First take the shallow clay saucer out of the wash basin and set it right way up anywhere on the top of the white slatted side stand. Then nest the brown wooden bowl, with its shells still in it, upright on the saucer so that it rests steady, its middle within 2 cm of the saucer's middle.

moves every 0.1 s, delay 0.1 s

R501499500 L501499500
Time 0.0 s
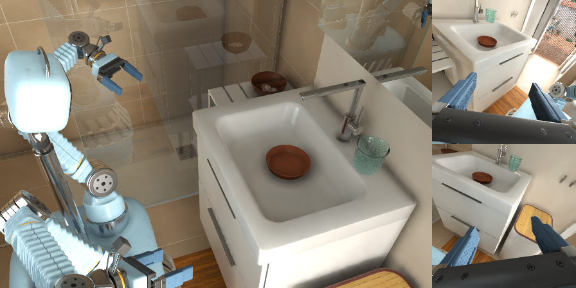C543 R480695365573540556569460439094e388691392 L430694529579535450448494415094e350693489

L504500499501500500500
L510501497503501501494
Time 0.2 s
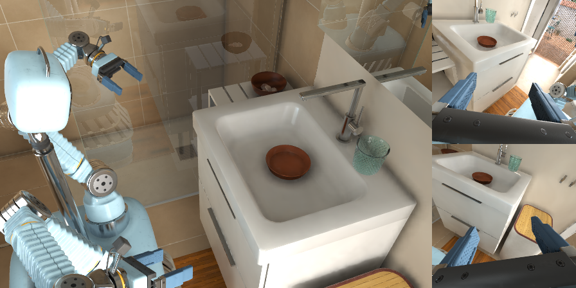C543 R480695365573540556568460439094e388691392 L430694529579535450448494415094e350693489

R501500500 L519503492505503501500
L529505488508505502493
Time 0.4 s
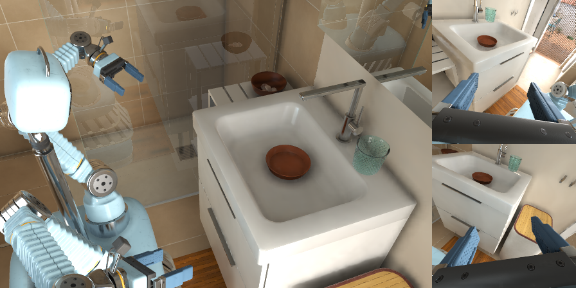C543 R480694365573540556568460439094e388691392 L432694528579536450447496415088e350693489

L540507484512506502500
L547508481514507503494
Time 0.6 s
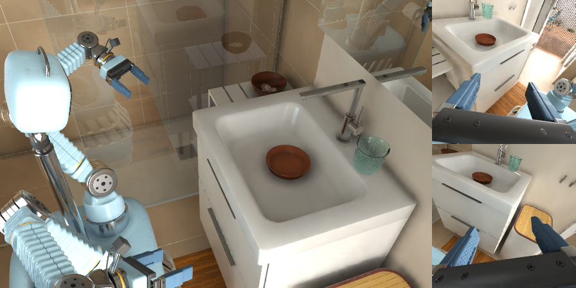C543 R480695365573540556568460439094e388691392 L439696525576541449444501417081e352692490

L551509480515508503500
L552509479515509503493
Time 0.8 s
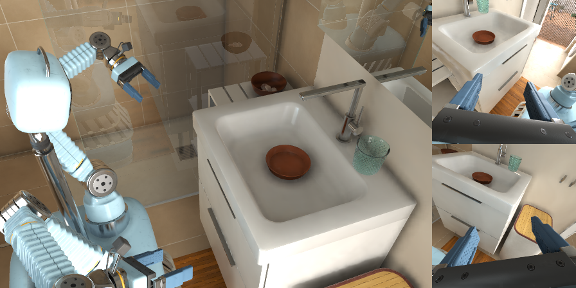C543 R480695365573540556568460439094e388691392 L449698521572548450440508421075e355691492

L552509479516509502500
L552509480516508502494
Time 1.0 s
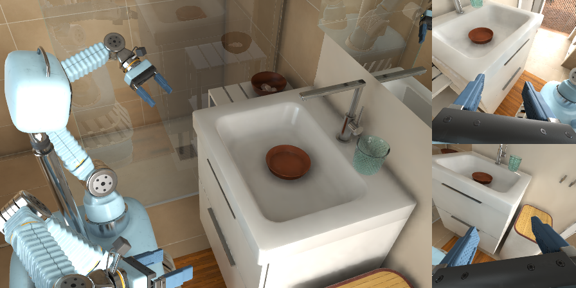C543 R480695365573540556568460439094e388691392 L459700517568555451434515426068e359689495

L552509480516508502500
L552509480515508502493
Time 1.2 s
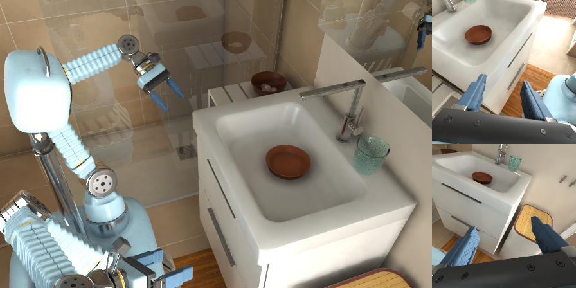C543 R480695365573540556568460439094e388691392 L470702512564561453430522432062e365687499

L552509480515508502500
L552509480516508502494
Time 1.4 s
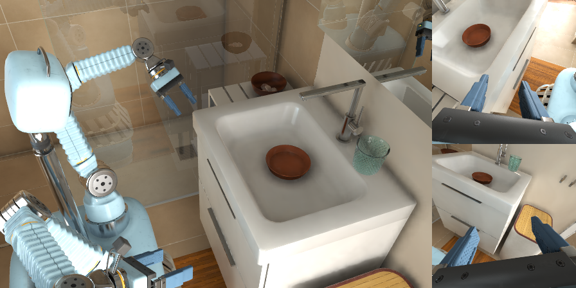C543 R480695365573540556568460439094e388691392 L480704508560567456425527440055e372685504

L552508480516508502500
L552508480516508502493
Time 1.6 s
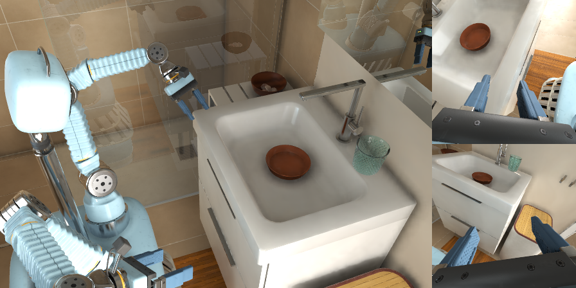C543 R480695365573540556568460439094e388691392 L488706505557572460422531446049e381684509

L552508481515508502500
L553508481515508502495
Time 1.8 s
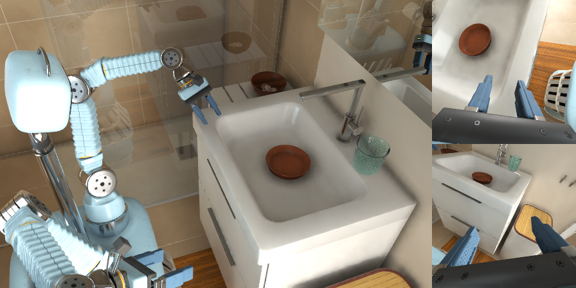C543 R480695365573540556568460439094e388691392 L498707501553577465418535454042e391684515

L552509481515508502500
L551510481516508502496
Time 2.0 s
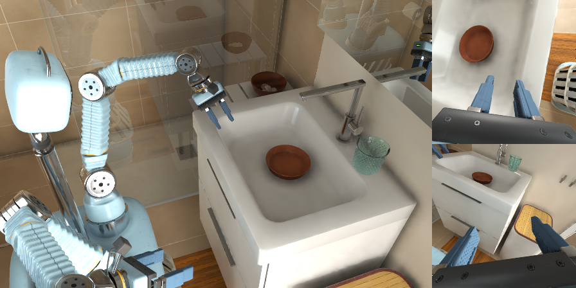C543 R480695365573540556568460439094e388691392 L512710496548583471414538466037e405687520

L548514483516507502500
L543520485515507502500
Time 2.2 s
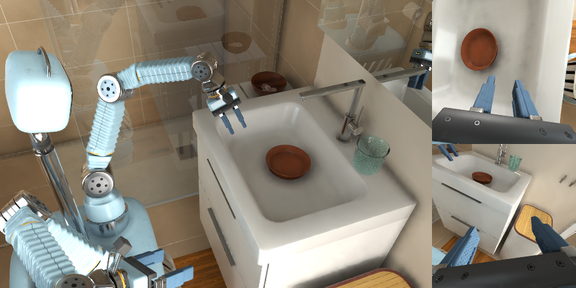C543 R480695365573540556568460439094e388691392 L522712493545586478412540475033e419690521

L536527488514507502500
L531533490514507502500
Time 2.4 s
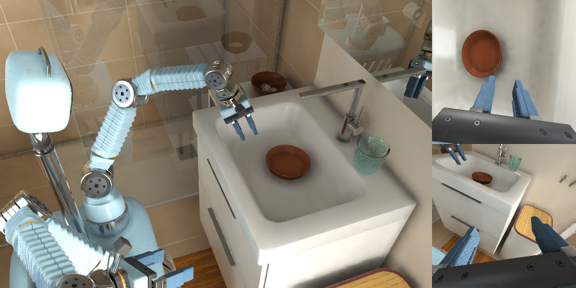C543 R480695365573540556568460439094e388691392 L530717490543589485410540484033e431693518

L526533492513506501500
L521530494511505501500
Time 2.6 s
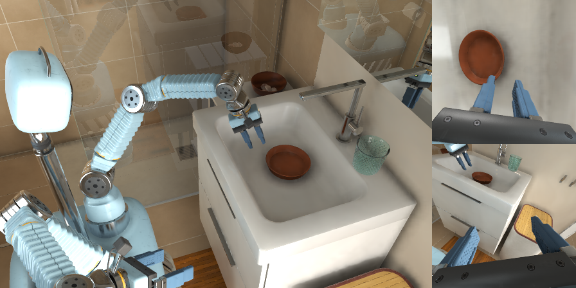C543 R480695365573540556568460439094e388691392 L536724488540591491409540492033e439696514

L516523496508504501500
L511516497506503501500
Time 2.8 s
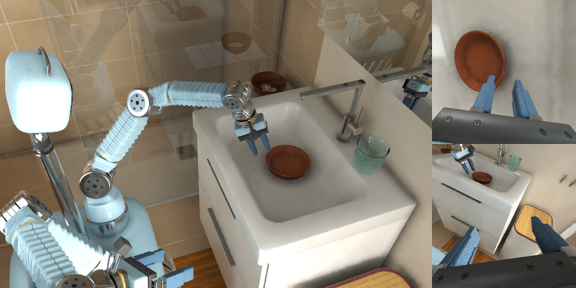C543 R480695365573540556568460439094e388691392 L540730486539592496408539498033e443698512

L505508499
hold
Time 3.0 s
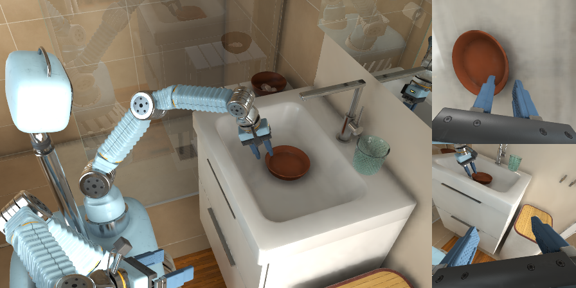C543 R480695365573540556569460439094e388691392 L542733486539592499408539502033e446700510

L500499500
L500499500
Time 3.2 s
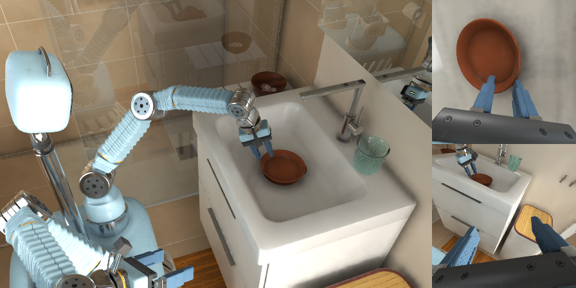C543 R480695365573540556569460439094e388691392 L542733486539592499408539502033e447700510

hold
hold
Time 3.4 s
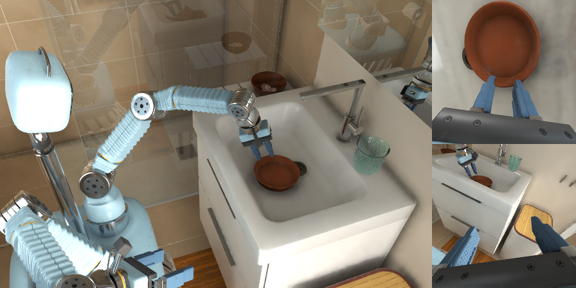C543 R480695365573540556569460439094e388691392 L543733486539592499408539502033e447700510

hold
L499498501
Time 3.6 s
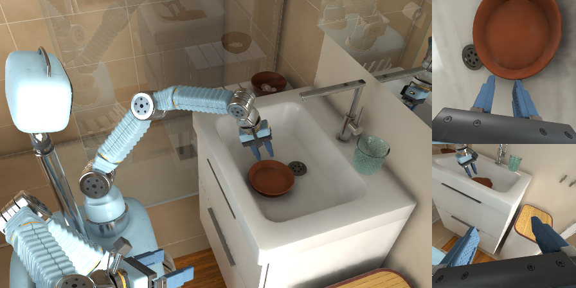C543 R480695365573540556569460439094e388691392 L543733486539592499408539502033e447700510

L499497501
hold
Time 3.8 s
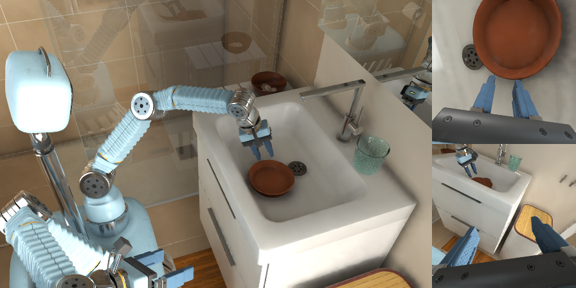C543 R480695365573540556569460439094e388691392 L543733486539592499408539502033e447700510

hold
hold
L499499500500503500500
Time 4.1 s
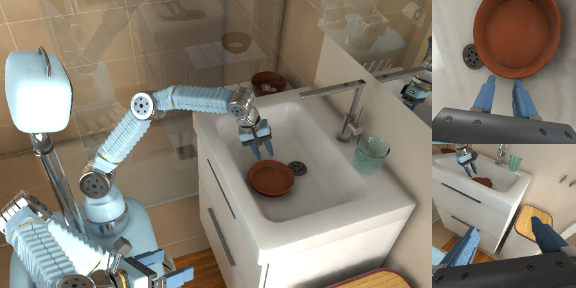C543 R480695365573540556569460439094e388691392 L543733486539592499408539502033e446700510

L498499499500506500500
L496499498500510500500
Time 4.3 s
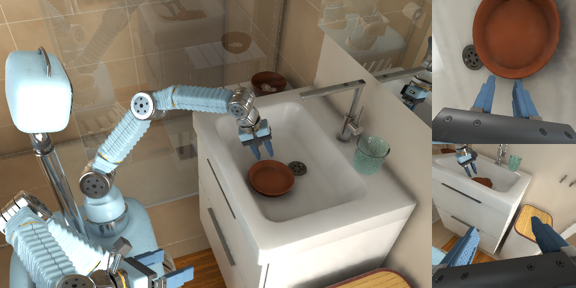C543 R480695365573540556569460439094e388691392 L542733486539592498408539504033e446700510

L494499497500513500500
L493499497500516500500
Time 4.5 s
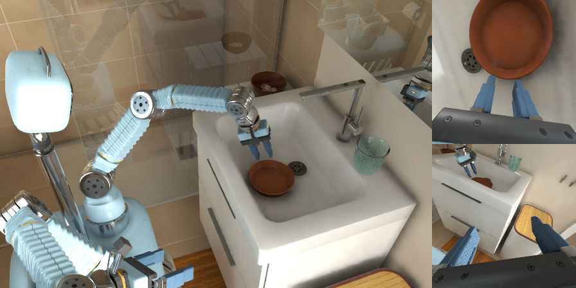C543 R480695365573540556569460439094e388691392 L541733485538592495408539511033e446700511

L492499496500518500500
L492499497500518500500
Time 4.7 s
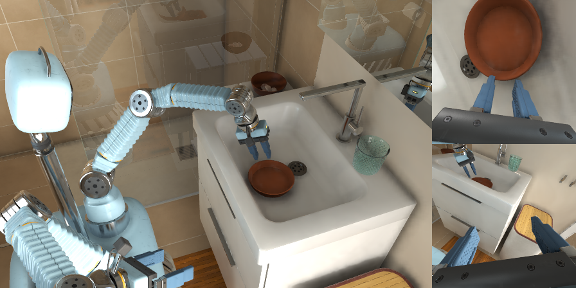C543 R480695365573540556569460439094e388691392 L540733484538592491410539522033e445700513

L492499497500518500500
L492500497500519500500
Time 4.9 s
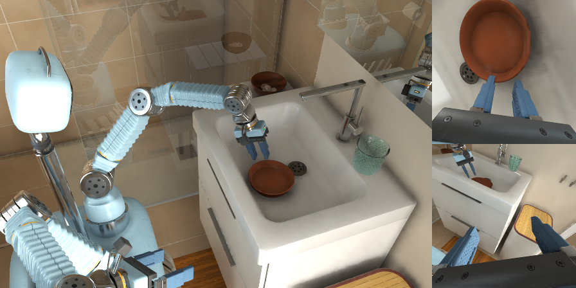C543 R480695365573540556569460439094e388691392 L539733484536592486414539533033e444700515

L492500497500519500500
L492499496500518500500e503506509
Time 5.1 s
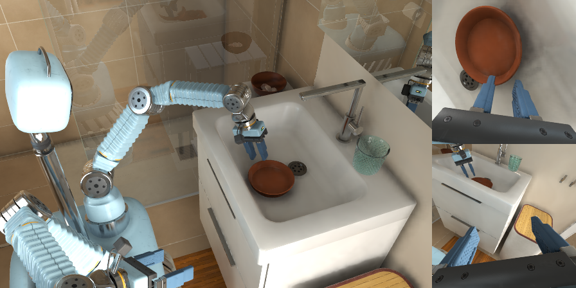C543 R480695365573540556569460439094e388691392 L537733483534592481420539545033e444700517

L493500496500518500497
L493501497500517500497
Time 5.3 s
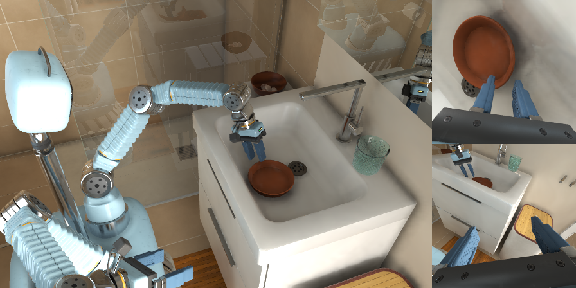C543 R480695365573540556569460439094e388691392 L535733482532592477426539555033e444701518

L494504496500516501497
L497509496500511501500
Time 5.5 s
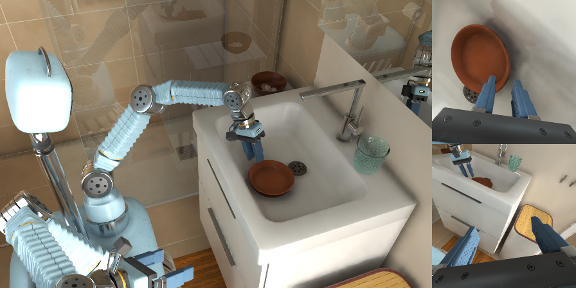C543 R480695365573540556569460439094e388691392 L534734481529592474433539564028e444702520

L500513495499507500494
L501515495
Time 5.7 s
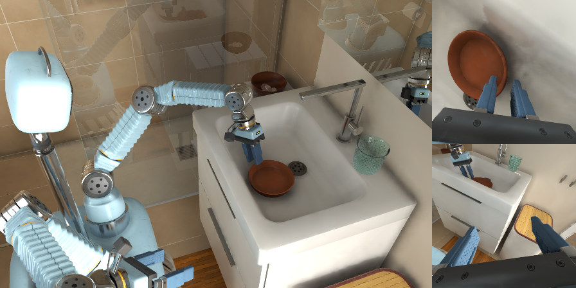C543 R480695365573540556569460439094e388691392 L534736480526592472438539568022e445704520

L503515496500501500500
L503511497
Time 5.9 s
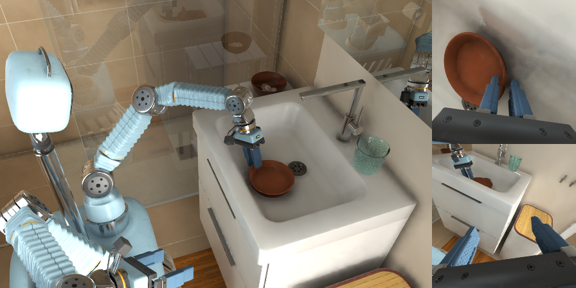C543 R480695365573540556569460439094e388691392 L534740479526592471439539569022e445704521

L502506498
L500502499
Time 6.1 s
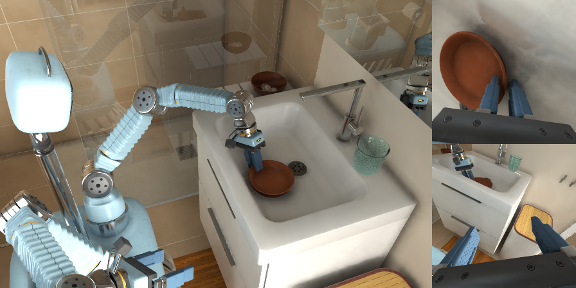C543 R480695365573540556569460439094e388691392 L535742479526592471439539569022e446705521

hold
hold
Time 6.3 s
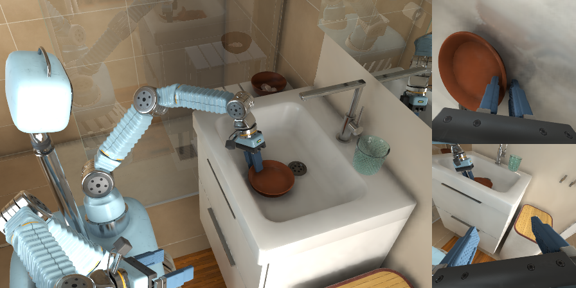C543 R480695365573540556569460439094e388691392 L535742478526592471439539569022e446705522

hold
L500499500500500500479
hold
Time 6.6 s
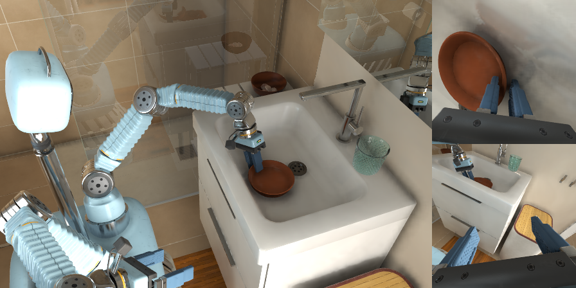C543 R480695365573540556569460439094e388691392 L535742479526592471439539569022e446705522

hold
hold
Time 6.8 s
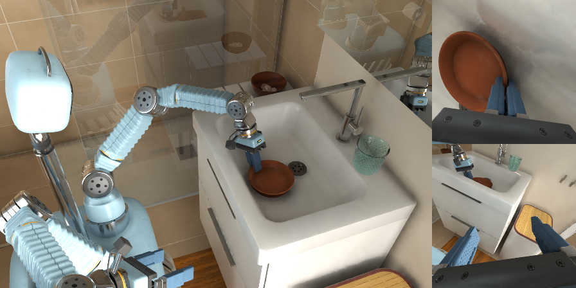C543 R480695365573540556569460439094e388691392 L535742478526592471439538569008e446705521

L499499500
hold
L499497500
L499494500
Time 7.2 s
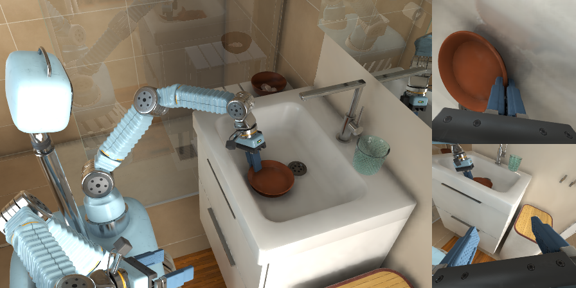C543 R480695365573540556569460439094e388691392 L535742478525592472439538569008e447705521

L497487502499499499500
L494478504499497499500
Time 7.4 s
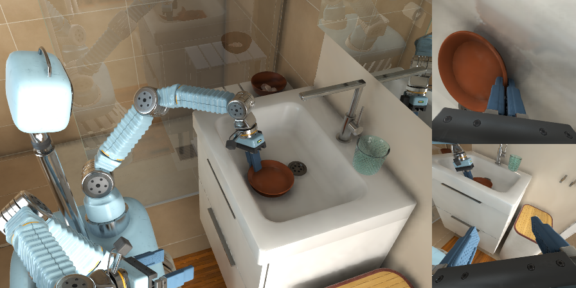C543 R480695365573540556569460439094e388691392 L535742479524593472439537570008e447705521

L489468509498494498500
L483459515498491498500
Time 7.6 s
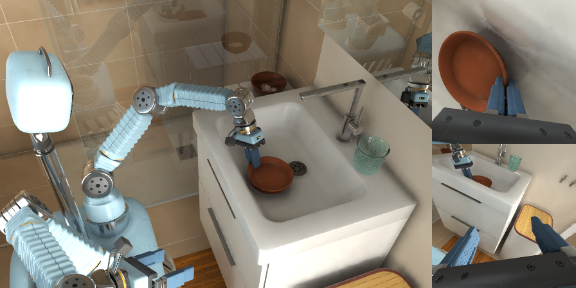C543 R480695365573540556569460439094e388691392 L533738480525593473437537568008e446704520

L478455521499488499500
L474454524499486499500
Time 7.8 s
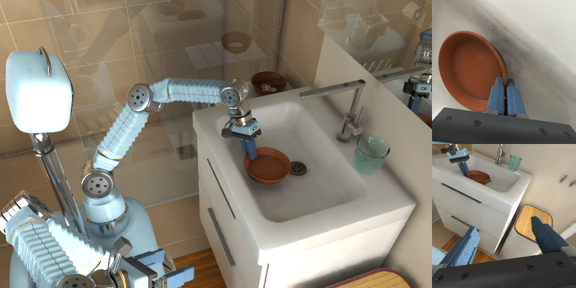C543 R480695365573540556569460439094e388691392 L531732482527593474434537565008e442701520

L473459528499484499500
L475464534499483498500
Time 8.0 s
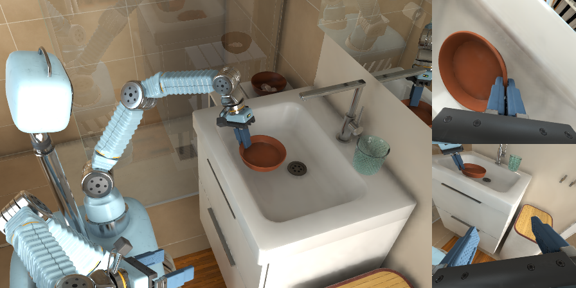C543 R480695365573540556569460439094e388691392 L524721488529593478426537556008e437698520

L478474541499482499500e470490510
L481484549499482499500e471493512
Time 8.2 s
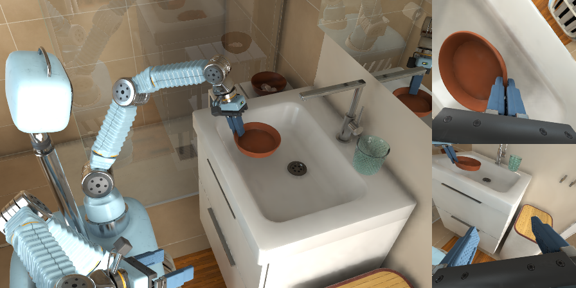C543 R480695365573540556569460439094e388691392 L519715496532593482419537546008e431694521

L484491554499482499500
L485494556499482498500
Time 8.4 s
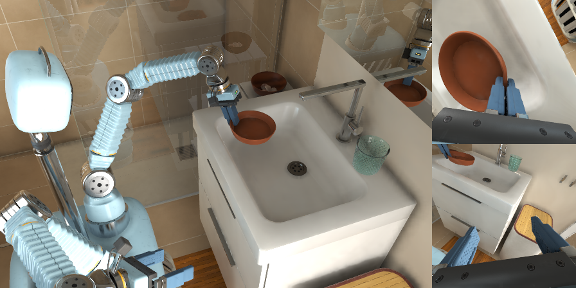C543 R480695365573540556569460439094e388691392 L515713506534593486414537535008e425693523

L486496557500481498500
L486497558500481499500
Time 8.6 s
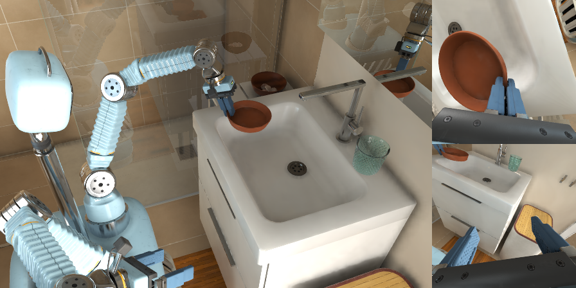C543 R480695365573540556569460439094e388691392 L513713518536593490410537524008e421692525

L486497557500481499500
L485496557500481498500
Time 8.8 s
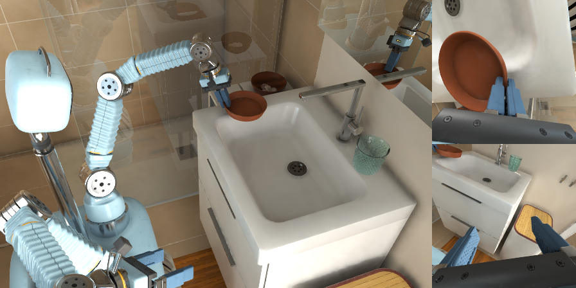C543 R480695365573540556569460439094e388691392 L510713530536593495407536511008e417692526

L485496558501481498500
L485497557501482499500
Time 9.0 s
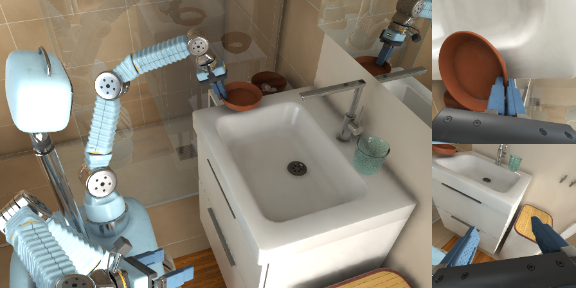C543 R480695365573540556569460439094e388691392 L507713542536593500407536498008e414691527

L487502552500483499500
L489508545500485498500
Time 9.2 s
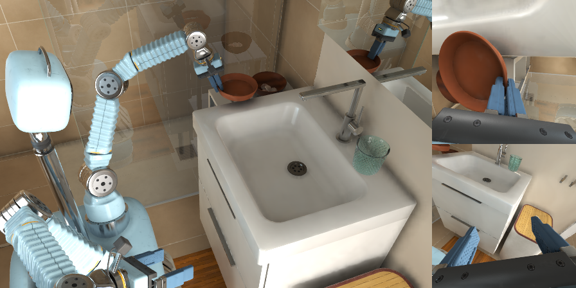C543 R480695365573540556569460439094e388691392 L504713550536593504407536489008e414692528

L493518535501487498500
L496529525501490499500
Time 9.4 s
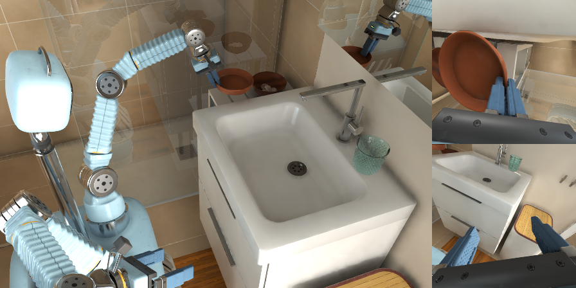C543 R480695366573540556569460439094e388691392 L501716562535593509410536476008e413692530

L499535515501493499500
L500535509501495498500
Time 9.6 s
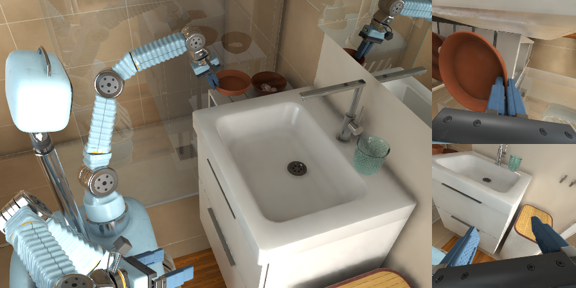C543 R480695366573540556569460439094e388691392 L501724567534594511411535470008e411693530

L501528505501497498500e490499502
L501518502500498498500e493500503
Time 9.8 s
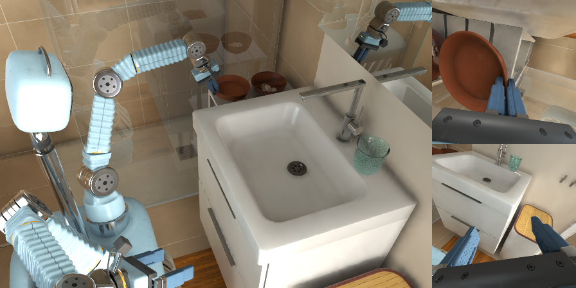C543 R480695366573540556569460439094e388691392 L501732569533593513413536467008e409692531

L501509500
hold
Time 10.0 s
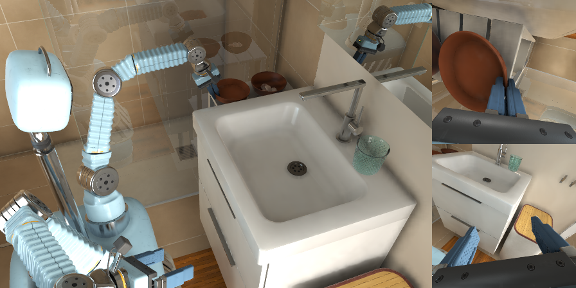C543 R480695366573540556569460439094e388691392 L501736569533593513413536466008e409693532

hold
hold
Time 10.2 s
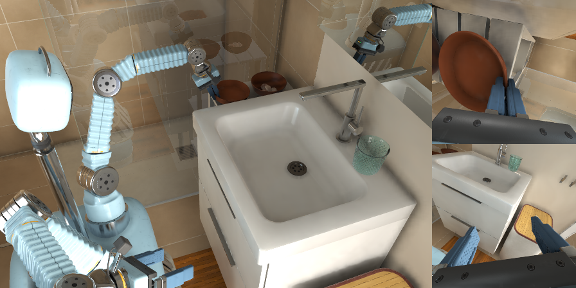C543 R480695366573540556569460439094e388691392 L501736569533593513413536466008e408693532

L500496499
L500496499501500498500
L501495498
hold
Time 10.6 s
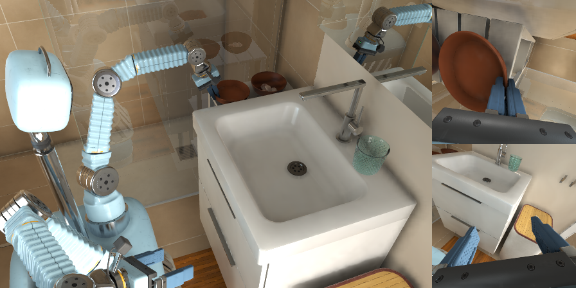C543 R480695366573540556569460439094e388691392 L501736569533593513413536466008e408693532

hold
L500496499501500498500
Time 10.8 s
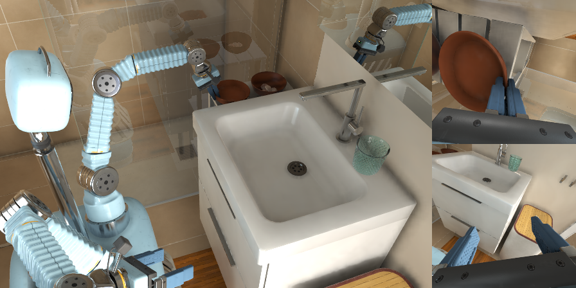C543 R480695366573540556569460439094e388691392 L501736569534593513413536466008e408693532

hold
L500496500501500497500
L501498500
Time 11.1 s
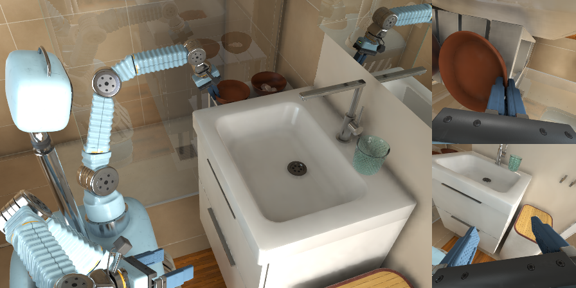C543 R480695366573540556569460439094e388691392 L501736569534593513413536466008e408692531

L502500501501500498500
L504504501
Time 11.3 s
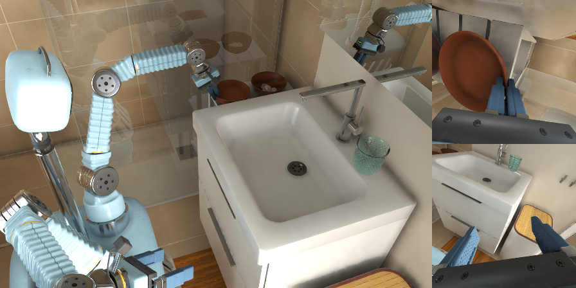C543 R480695366573540556569460439094e388691392 L501736569535593513413537466008e408692531

L506508502
L506509502
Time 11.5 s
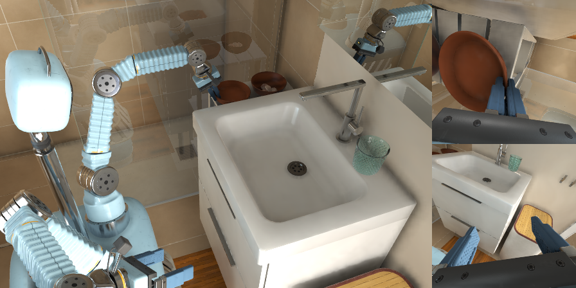C543 R480695366573540556569460439094e388691392 L502738569534593513413537466008e408693532

L504508502
L502505501
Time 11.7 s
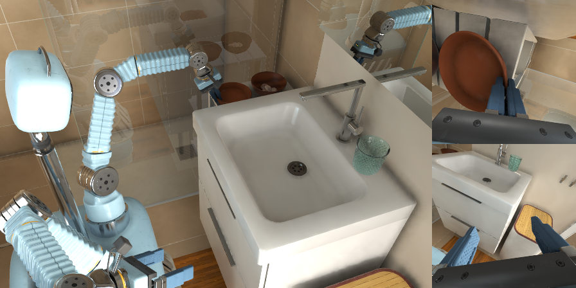C543 R480695366573540556569460439094e388691392 L503740570534593513413537466008e409693533

L500503500501500499500
L500503500
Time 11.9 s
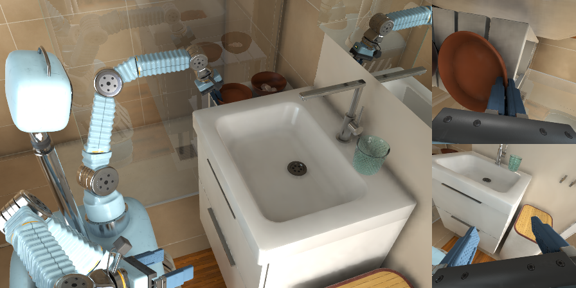C543 R480695365573540556569460439094e388691392 L504742570535593514414538467008e409693533

hold
hold
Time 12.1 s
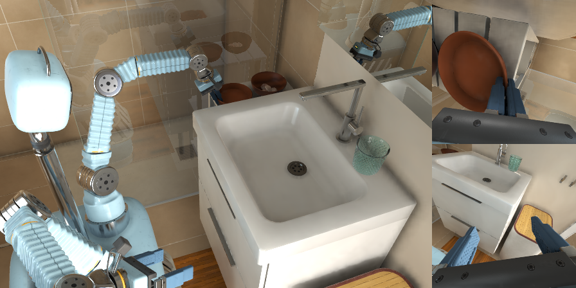C543 R480695365573540556569460439094e388691392 L504742570536592514414538467008e409693533

L500502500500500501512
L500499500
L500498500
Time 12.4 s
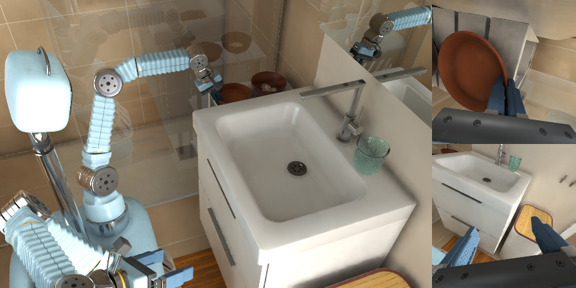C543 R480695365573540556569460439094e388691392 L504742570535593514414538467012e409693533

L499496499500500500492
L499495499
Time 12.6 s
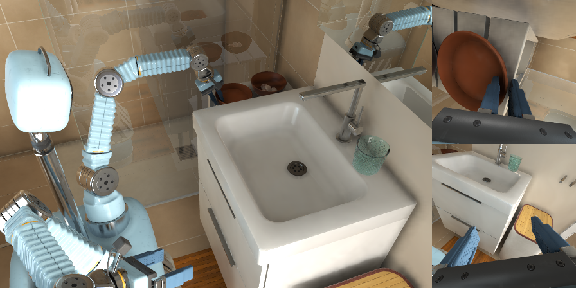C543 R480695365573540556569460439094e388691392 L504742570535593514413537467020e410694533

L498491499500500500508
L498486498500499500500
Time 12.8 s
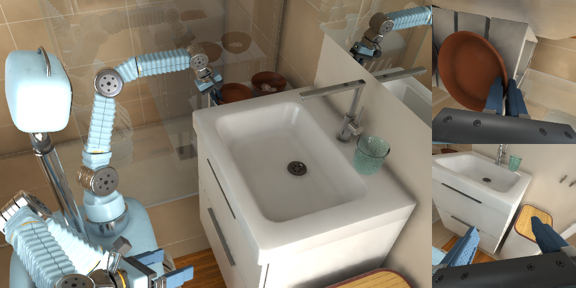C543 R480695365573540556569460439094e388691392 L504741570535593513413537466012e410693533

L499482498499498499512
L505480498497496497500
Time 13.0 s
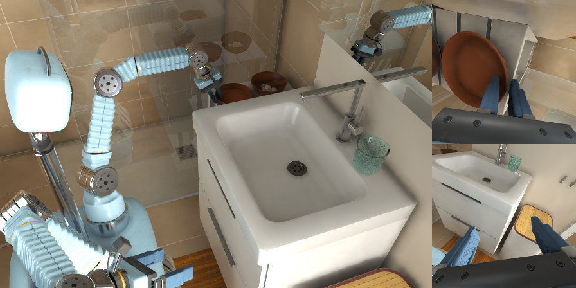C543 R480695365573540556569460439094e388691392 L503739570535593514413537466021e409693532

L512482499495493494500
L522488500492490492500
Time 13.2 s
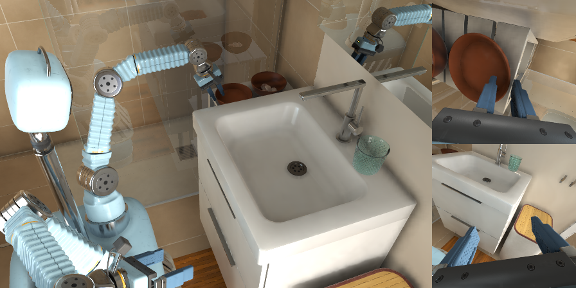C543 R480695365573540556569460439094e388691392 L504734569536592513415538463028e410693532

L528492501491488491500
L532495502490487490500
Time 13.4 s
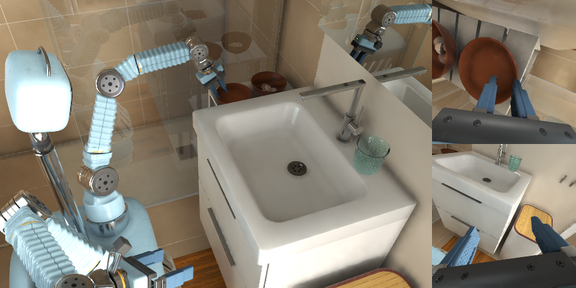C543 R480695365573540556568460439094e388691392 L508732569540591511420541456028e412694533

L533494501490487489503
L533494501490487489500
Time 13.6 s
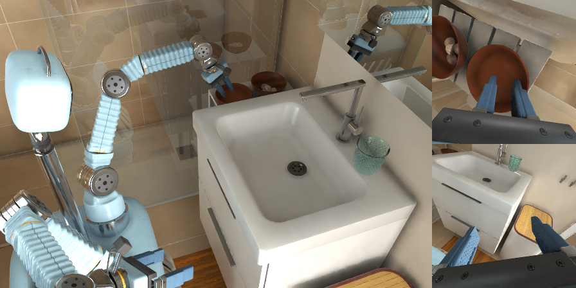C543 R480695365573540556569460439094e388691392 L514731570545589508427542446028e416696535

L533494502490487489500
L532494502490487489500
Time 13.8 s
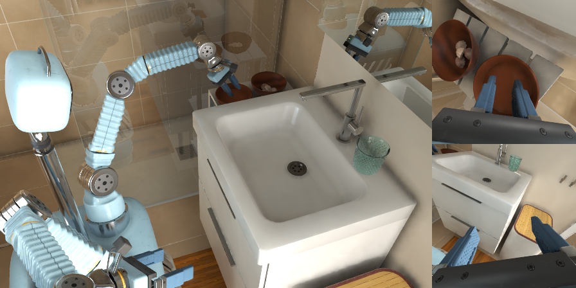C543 R480695365573540556569460439094e388691392 L521730570551586506436543436031e420698536

L533494502490486489500
L533494502491486489500
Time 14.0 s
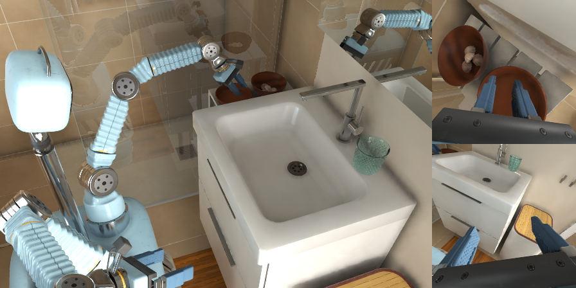C543 R480695365573540556568460439094e388691392 L526729570555583505443542429031e423700537

L533494503491487489500
L532493503490487489500
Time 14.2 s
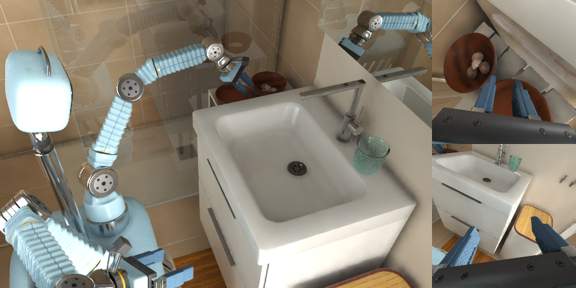C543 R480695365573540556568460439094e388691392 L535728571562578506457540419031e427702537

L531493502490487489500
L528494502491488490500e515511501
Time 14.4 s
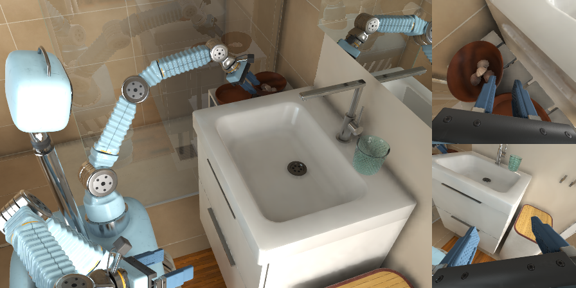C543 R480695365573540556569460439094e388691392 L541727572567574506467537413031e431705537

L524495502493490491500e513510501
L518496502495493493500e509507500
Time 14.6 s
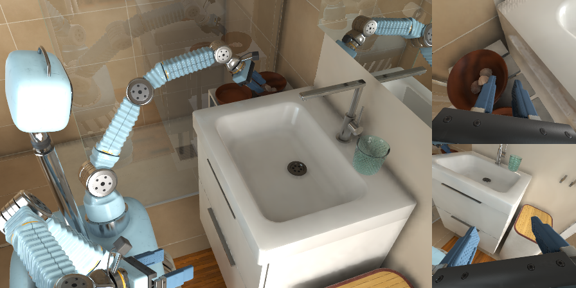C543 R480695365573540556568460439094e388691392 L547726572572569507478533408031e435707537

L511496501497495496500e506503499
L505497501
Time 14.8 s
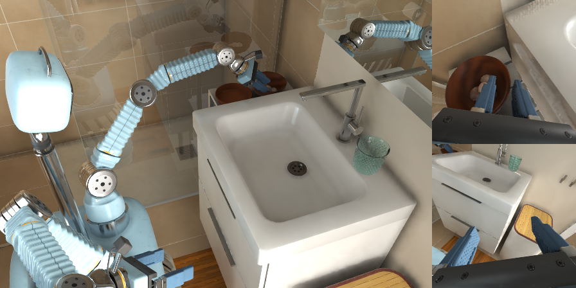C543 R480695365573540556569460439094e388691392 L552725572575566509484530406031e437709537

L502498500500499499500
hold
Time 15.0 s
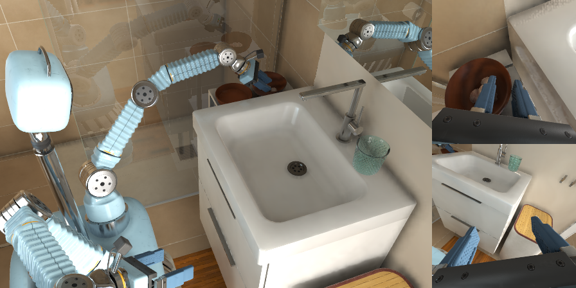C543 R480695365573540556569460439094e388691392 L553725573575565509487529405031e438709537

hold
hold
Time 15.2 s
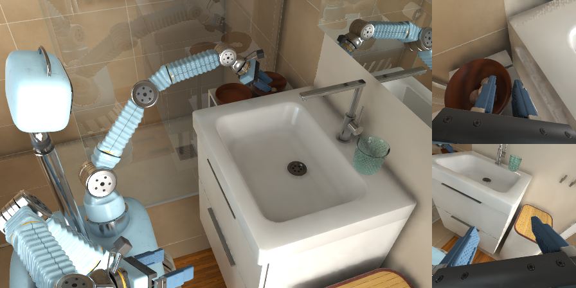C543 R480695365573540556569460439094e388691392 L553725573575565510487529405031e438709537

hold
hold
L499499500
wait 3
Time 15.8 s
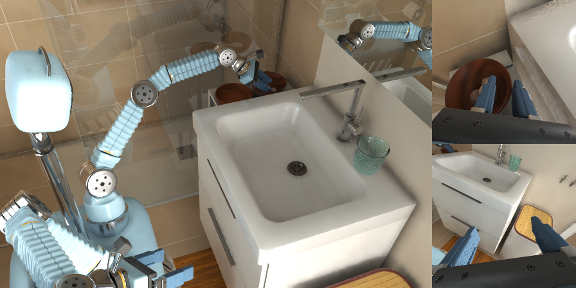C543 R480695365573540556569460439094e388691392 L553725573575565510487529405031e438709537

L497500497500499502500
L496501495500499504497
L497505493501499506500
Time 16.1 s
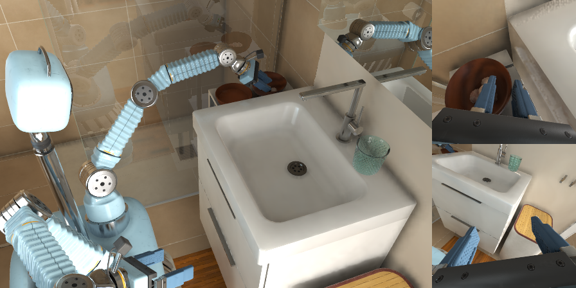C543 R480695366573540556569460439094e388691392 L552725573575566510487529405031e438708537

L499511494501499506497
L503516497501499504500
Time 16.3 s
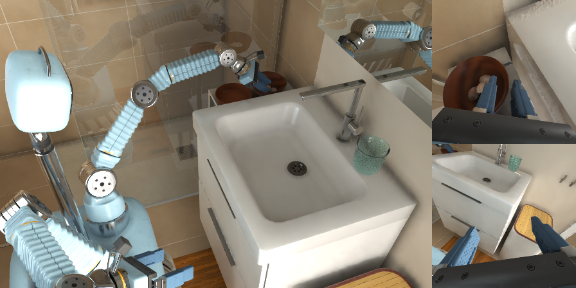C543 R480695365573540556569460439094e388691392 L552726571572568511487529405028e438708536

L506516501
L506512503
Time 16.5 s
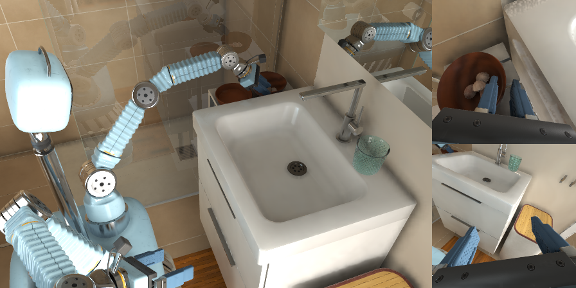C543 R480695365573540556569460439094e388691392 L552729570570570512486529405025e439708535

L504507502
hold
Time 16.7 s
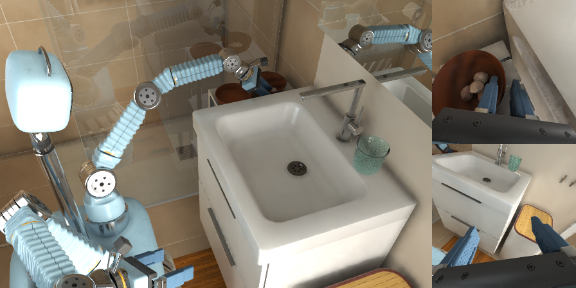C543 R480695365573540556569460439094e388691392 L554733571570571512487529405025e441710536

hold
hold
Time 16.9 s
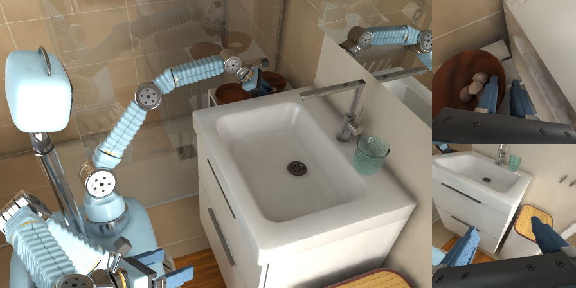C543 R480695365573540556569460439094e388691392 L554734571570571512486529405025e441710536

L500498500500500500475
hold
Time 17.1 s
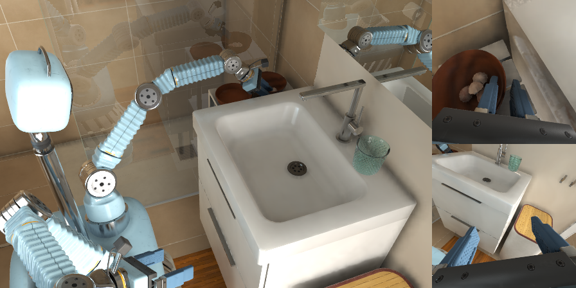C543 R480695365573540556569460439094e388691392 L554734571570571512487529405025e441710536

hold
hold
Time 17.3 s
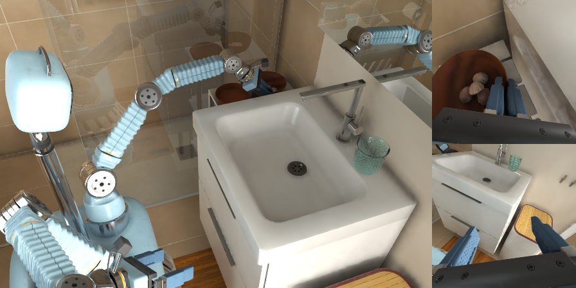C543 R480695365573540556569460439094e388691392 L554734571570571512486529405009e441710536

hold
L499496499
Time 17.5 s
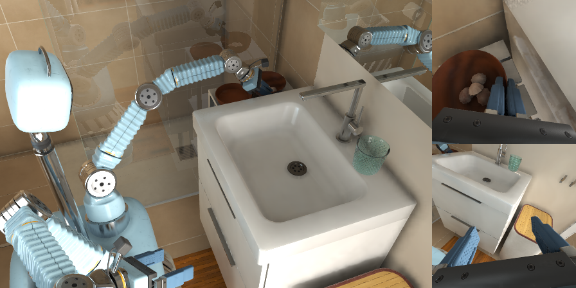C543 R480695365573540556569460439094e388691392 L554734571569571512486529405008e441710536

L497493499
L494487498
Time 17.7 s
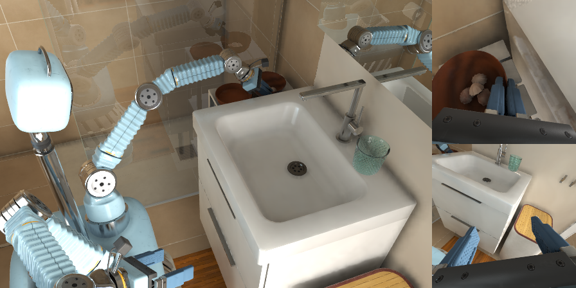C543 R480695365573540556569460439094e388691392 L554733571569571512486529405008e441710536

L490482497500501500500
L484478495500502500500
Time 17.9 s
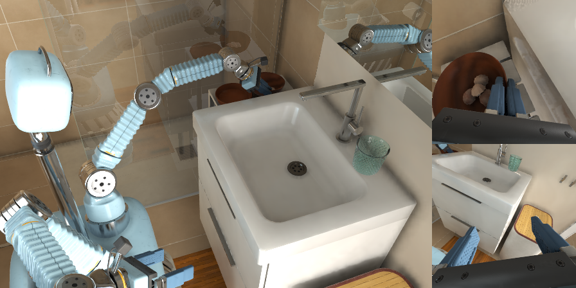C543 R480695365573540556569460439094e388691392 L553731571569571512486529405008e441709535

L477476493500503500500
L469479490500505500500
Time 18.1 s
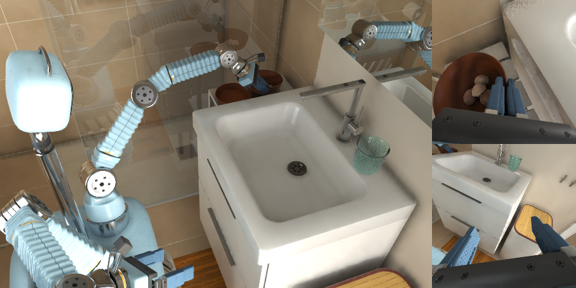C543 R480695366573540556569460439094e388691392 L549727570570571510485529405008e438707535

L462485488501506500500
L456492487501506500500
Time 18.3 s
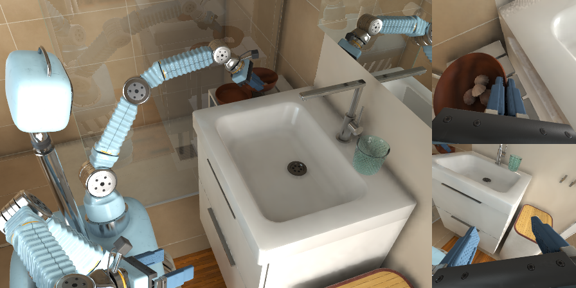C543 R480695365573540556569460439094e388691392 L543723568570571508481529406008e432703535

L453497486500506500500
L455502486500506501500
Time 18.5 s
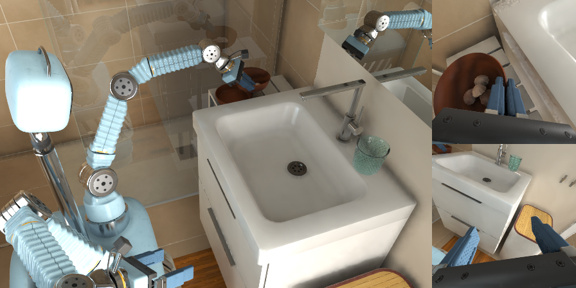C543 R480695365573540556569460439094e388691392 L536722566571571506479529407008e422698534

L460507488500505501500
L469510490500504501500
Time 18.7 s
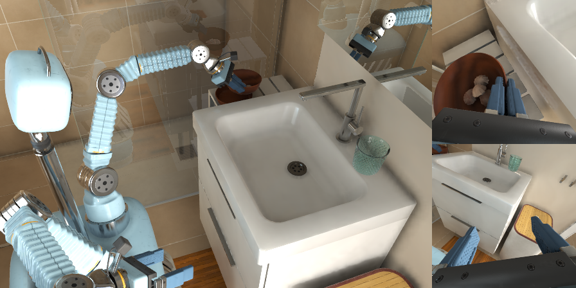C543 R480695365573540556569460439094e388691392 L527722563571571503475529408008e412694532

L478511493500503500500
L487509496
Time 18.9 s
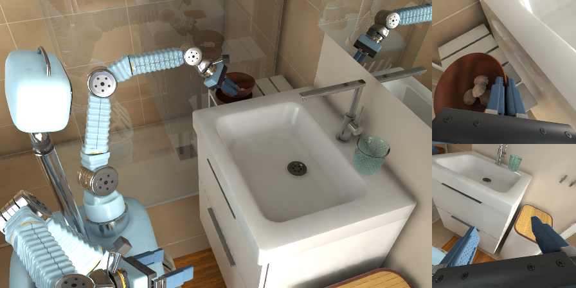C543 R480695365573540556569460439094e388691392 L519725560571571501472529409008e405691529

L493507498
L497503499
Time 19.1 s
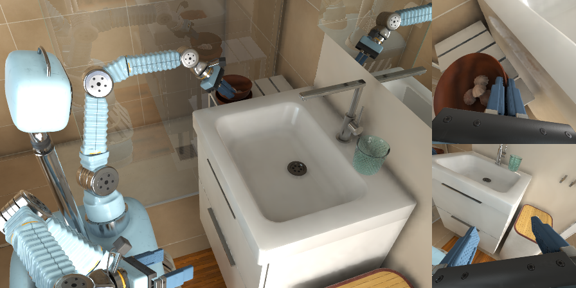C543 R480695365573540556569460439094e388691392 L517727560571571500471529409008e402690528

hold
hold
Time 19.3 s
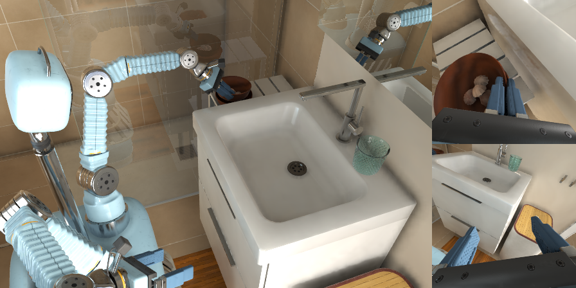C543 R480695365573540556569460439094e388691392 L516728560571571500471529409008e402690527

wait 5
L502501500503501499500
L503504500506501498500
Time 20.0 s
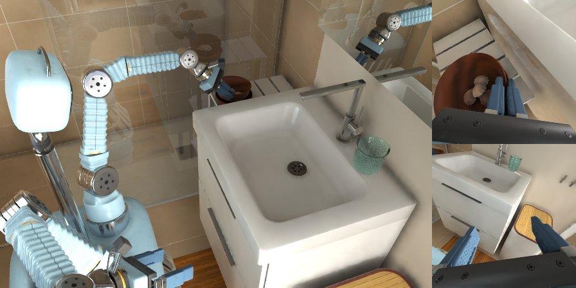C543 R480695365573540556569460439094e388691392 L516728560571571500471529409008e402690527

L502507500507500498500
L501508501505500498500
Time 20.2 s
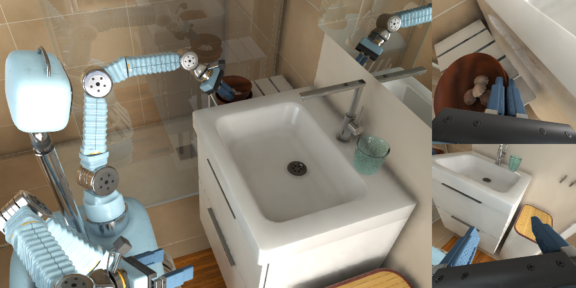C543 R480695365573540556569460439094e388691392 L517729560571570501470531410008e401689527

L501507501503500499500
L500505500
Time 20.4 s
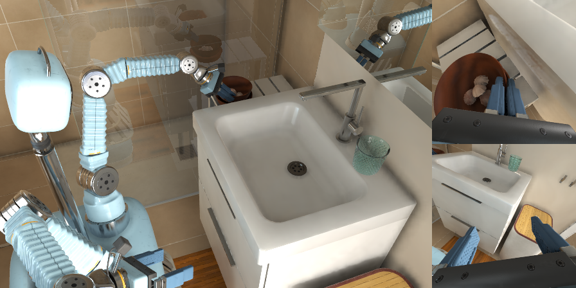C543 R480695365573540556569460439094e388691392 L517731560572569505471536411008e401689527

hold
L500502500
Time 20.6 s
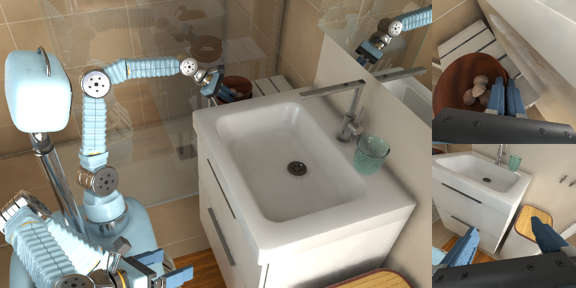C543 R480695365573540556569460439094e388691392 L517731560573568506471538412008e401689526

hold
hold
L501501500499500501516
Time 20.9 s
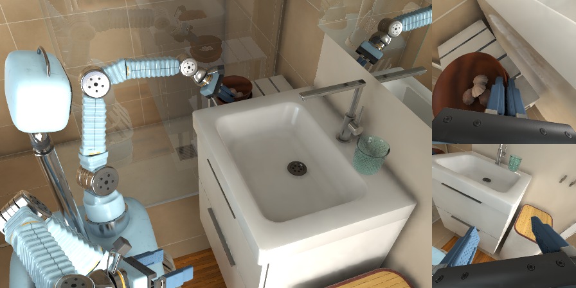C543 R480695365573540556569460439094e388691392 L517732560573568506471538412008e400689526

L501500500
hold
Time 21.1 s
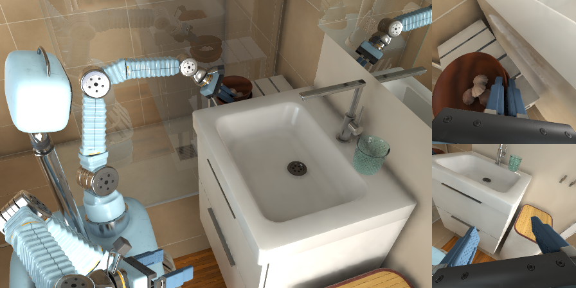C543 R480695365573540556569460439094e388691392 L517732560573568506471538412010e401689526

L500497499
L498496499
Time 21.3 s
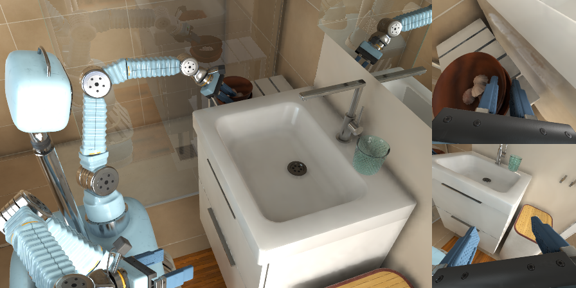C543 R480695365573540556569460439094e388691392 L517732560572569505471537412024e401689527

L497493499500500500504
L494489498
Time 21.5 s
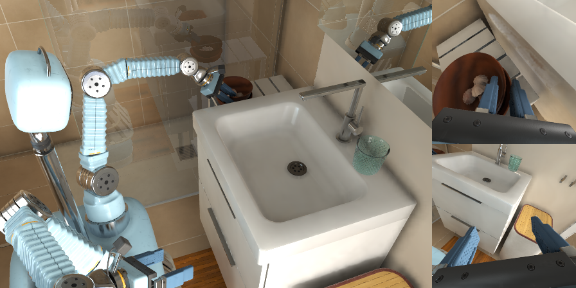C543 R480695365573540556569460439094e388691392 L517731560572569505471537412024e401689526

L491484496500500500516
L486478494
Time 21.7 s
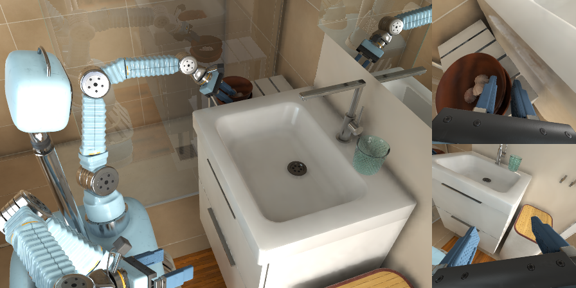C543 R480695365573540556569460439094e388691392 L516730559572569505471537412028e400689526

L484474493500500500520
L485473493
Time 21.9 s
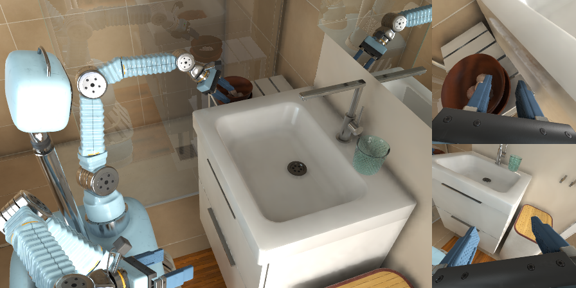C543 R480695365573540556569460439094e388691392 L513725558572569505471537412044e398687523

L487477493500500500514
L491482495
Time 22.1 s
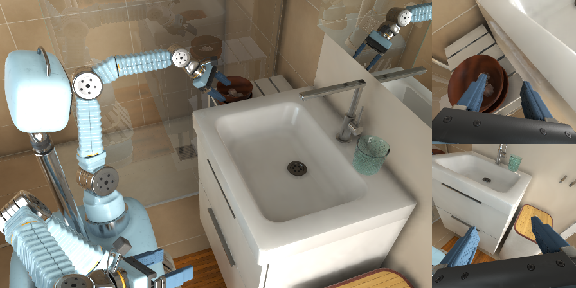C543 R480695365573540556569460439094e388691392 L510720557572569505471537412062e395686521

L494488496
L497494498
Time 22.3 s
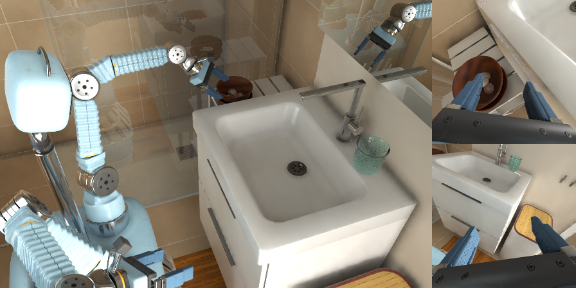C543 R480695365573540556569460439094e388691392 L508716556573569506472537412072e393686519

hold
hold
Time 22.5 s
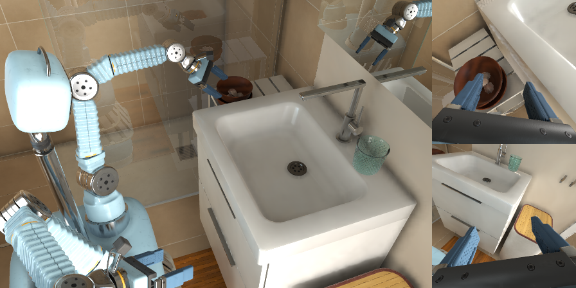C543 R480695365573540556569460439094e388691392 L507715555572569506471537412072e393686519

hold
hold
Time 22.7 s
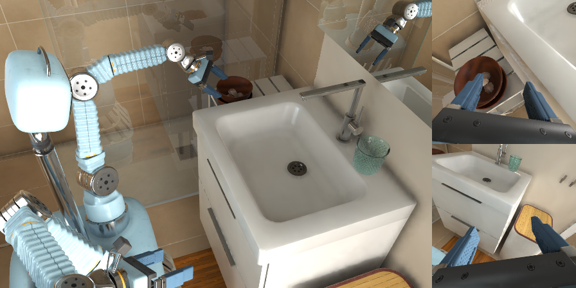C543 R480695365573540556569460439094e388691392 L507715555572569505471537412072e393686519

hold
hold
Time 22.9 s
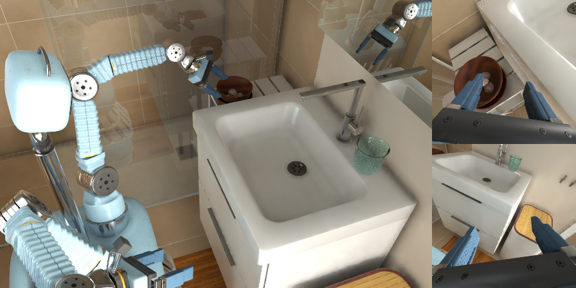C543 R480695365573540556569460439094e388691392 L507715555572569505471537412072e393686519

hold
hold
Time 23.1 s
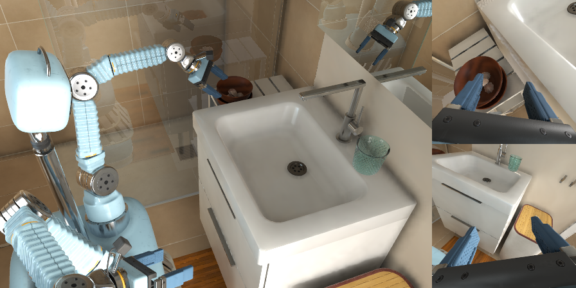C543 R480695365573540556569460439094e388691392 L507715555572569505471537412072e393686519

hold
hold
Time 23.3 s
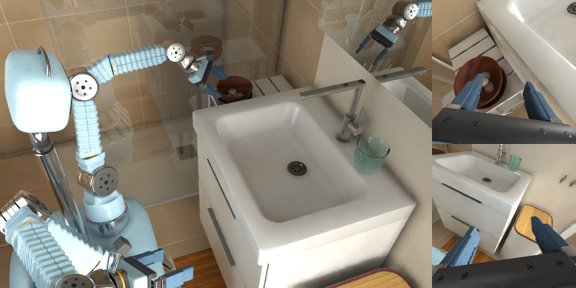C543 R480695365573540556569460439094e388691392 L507715555572569505471537412072e393686519

done
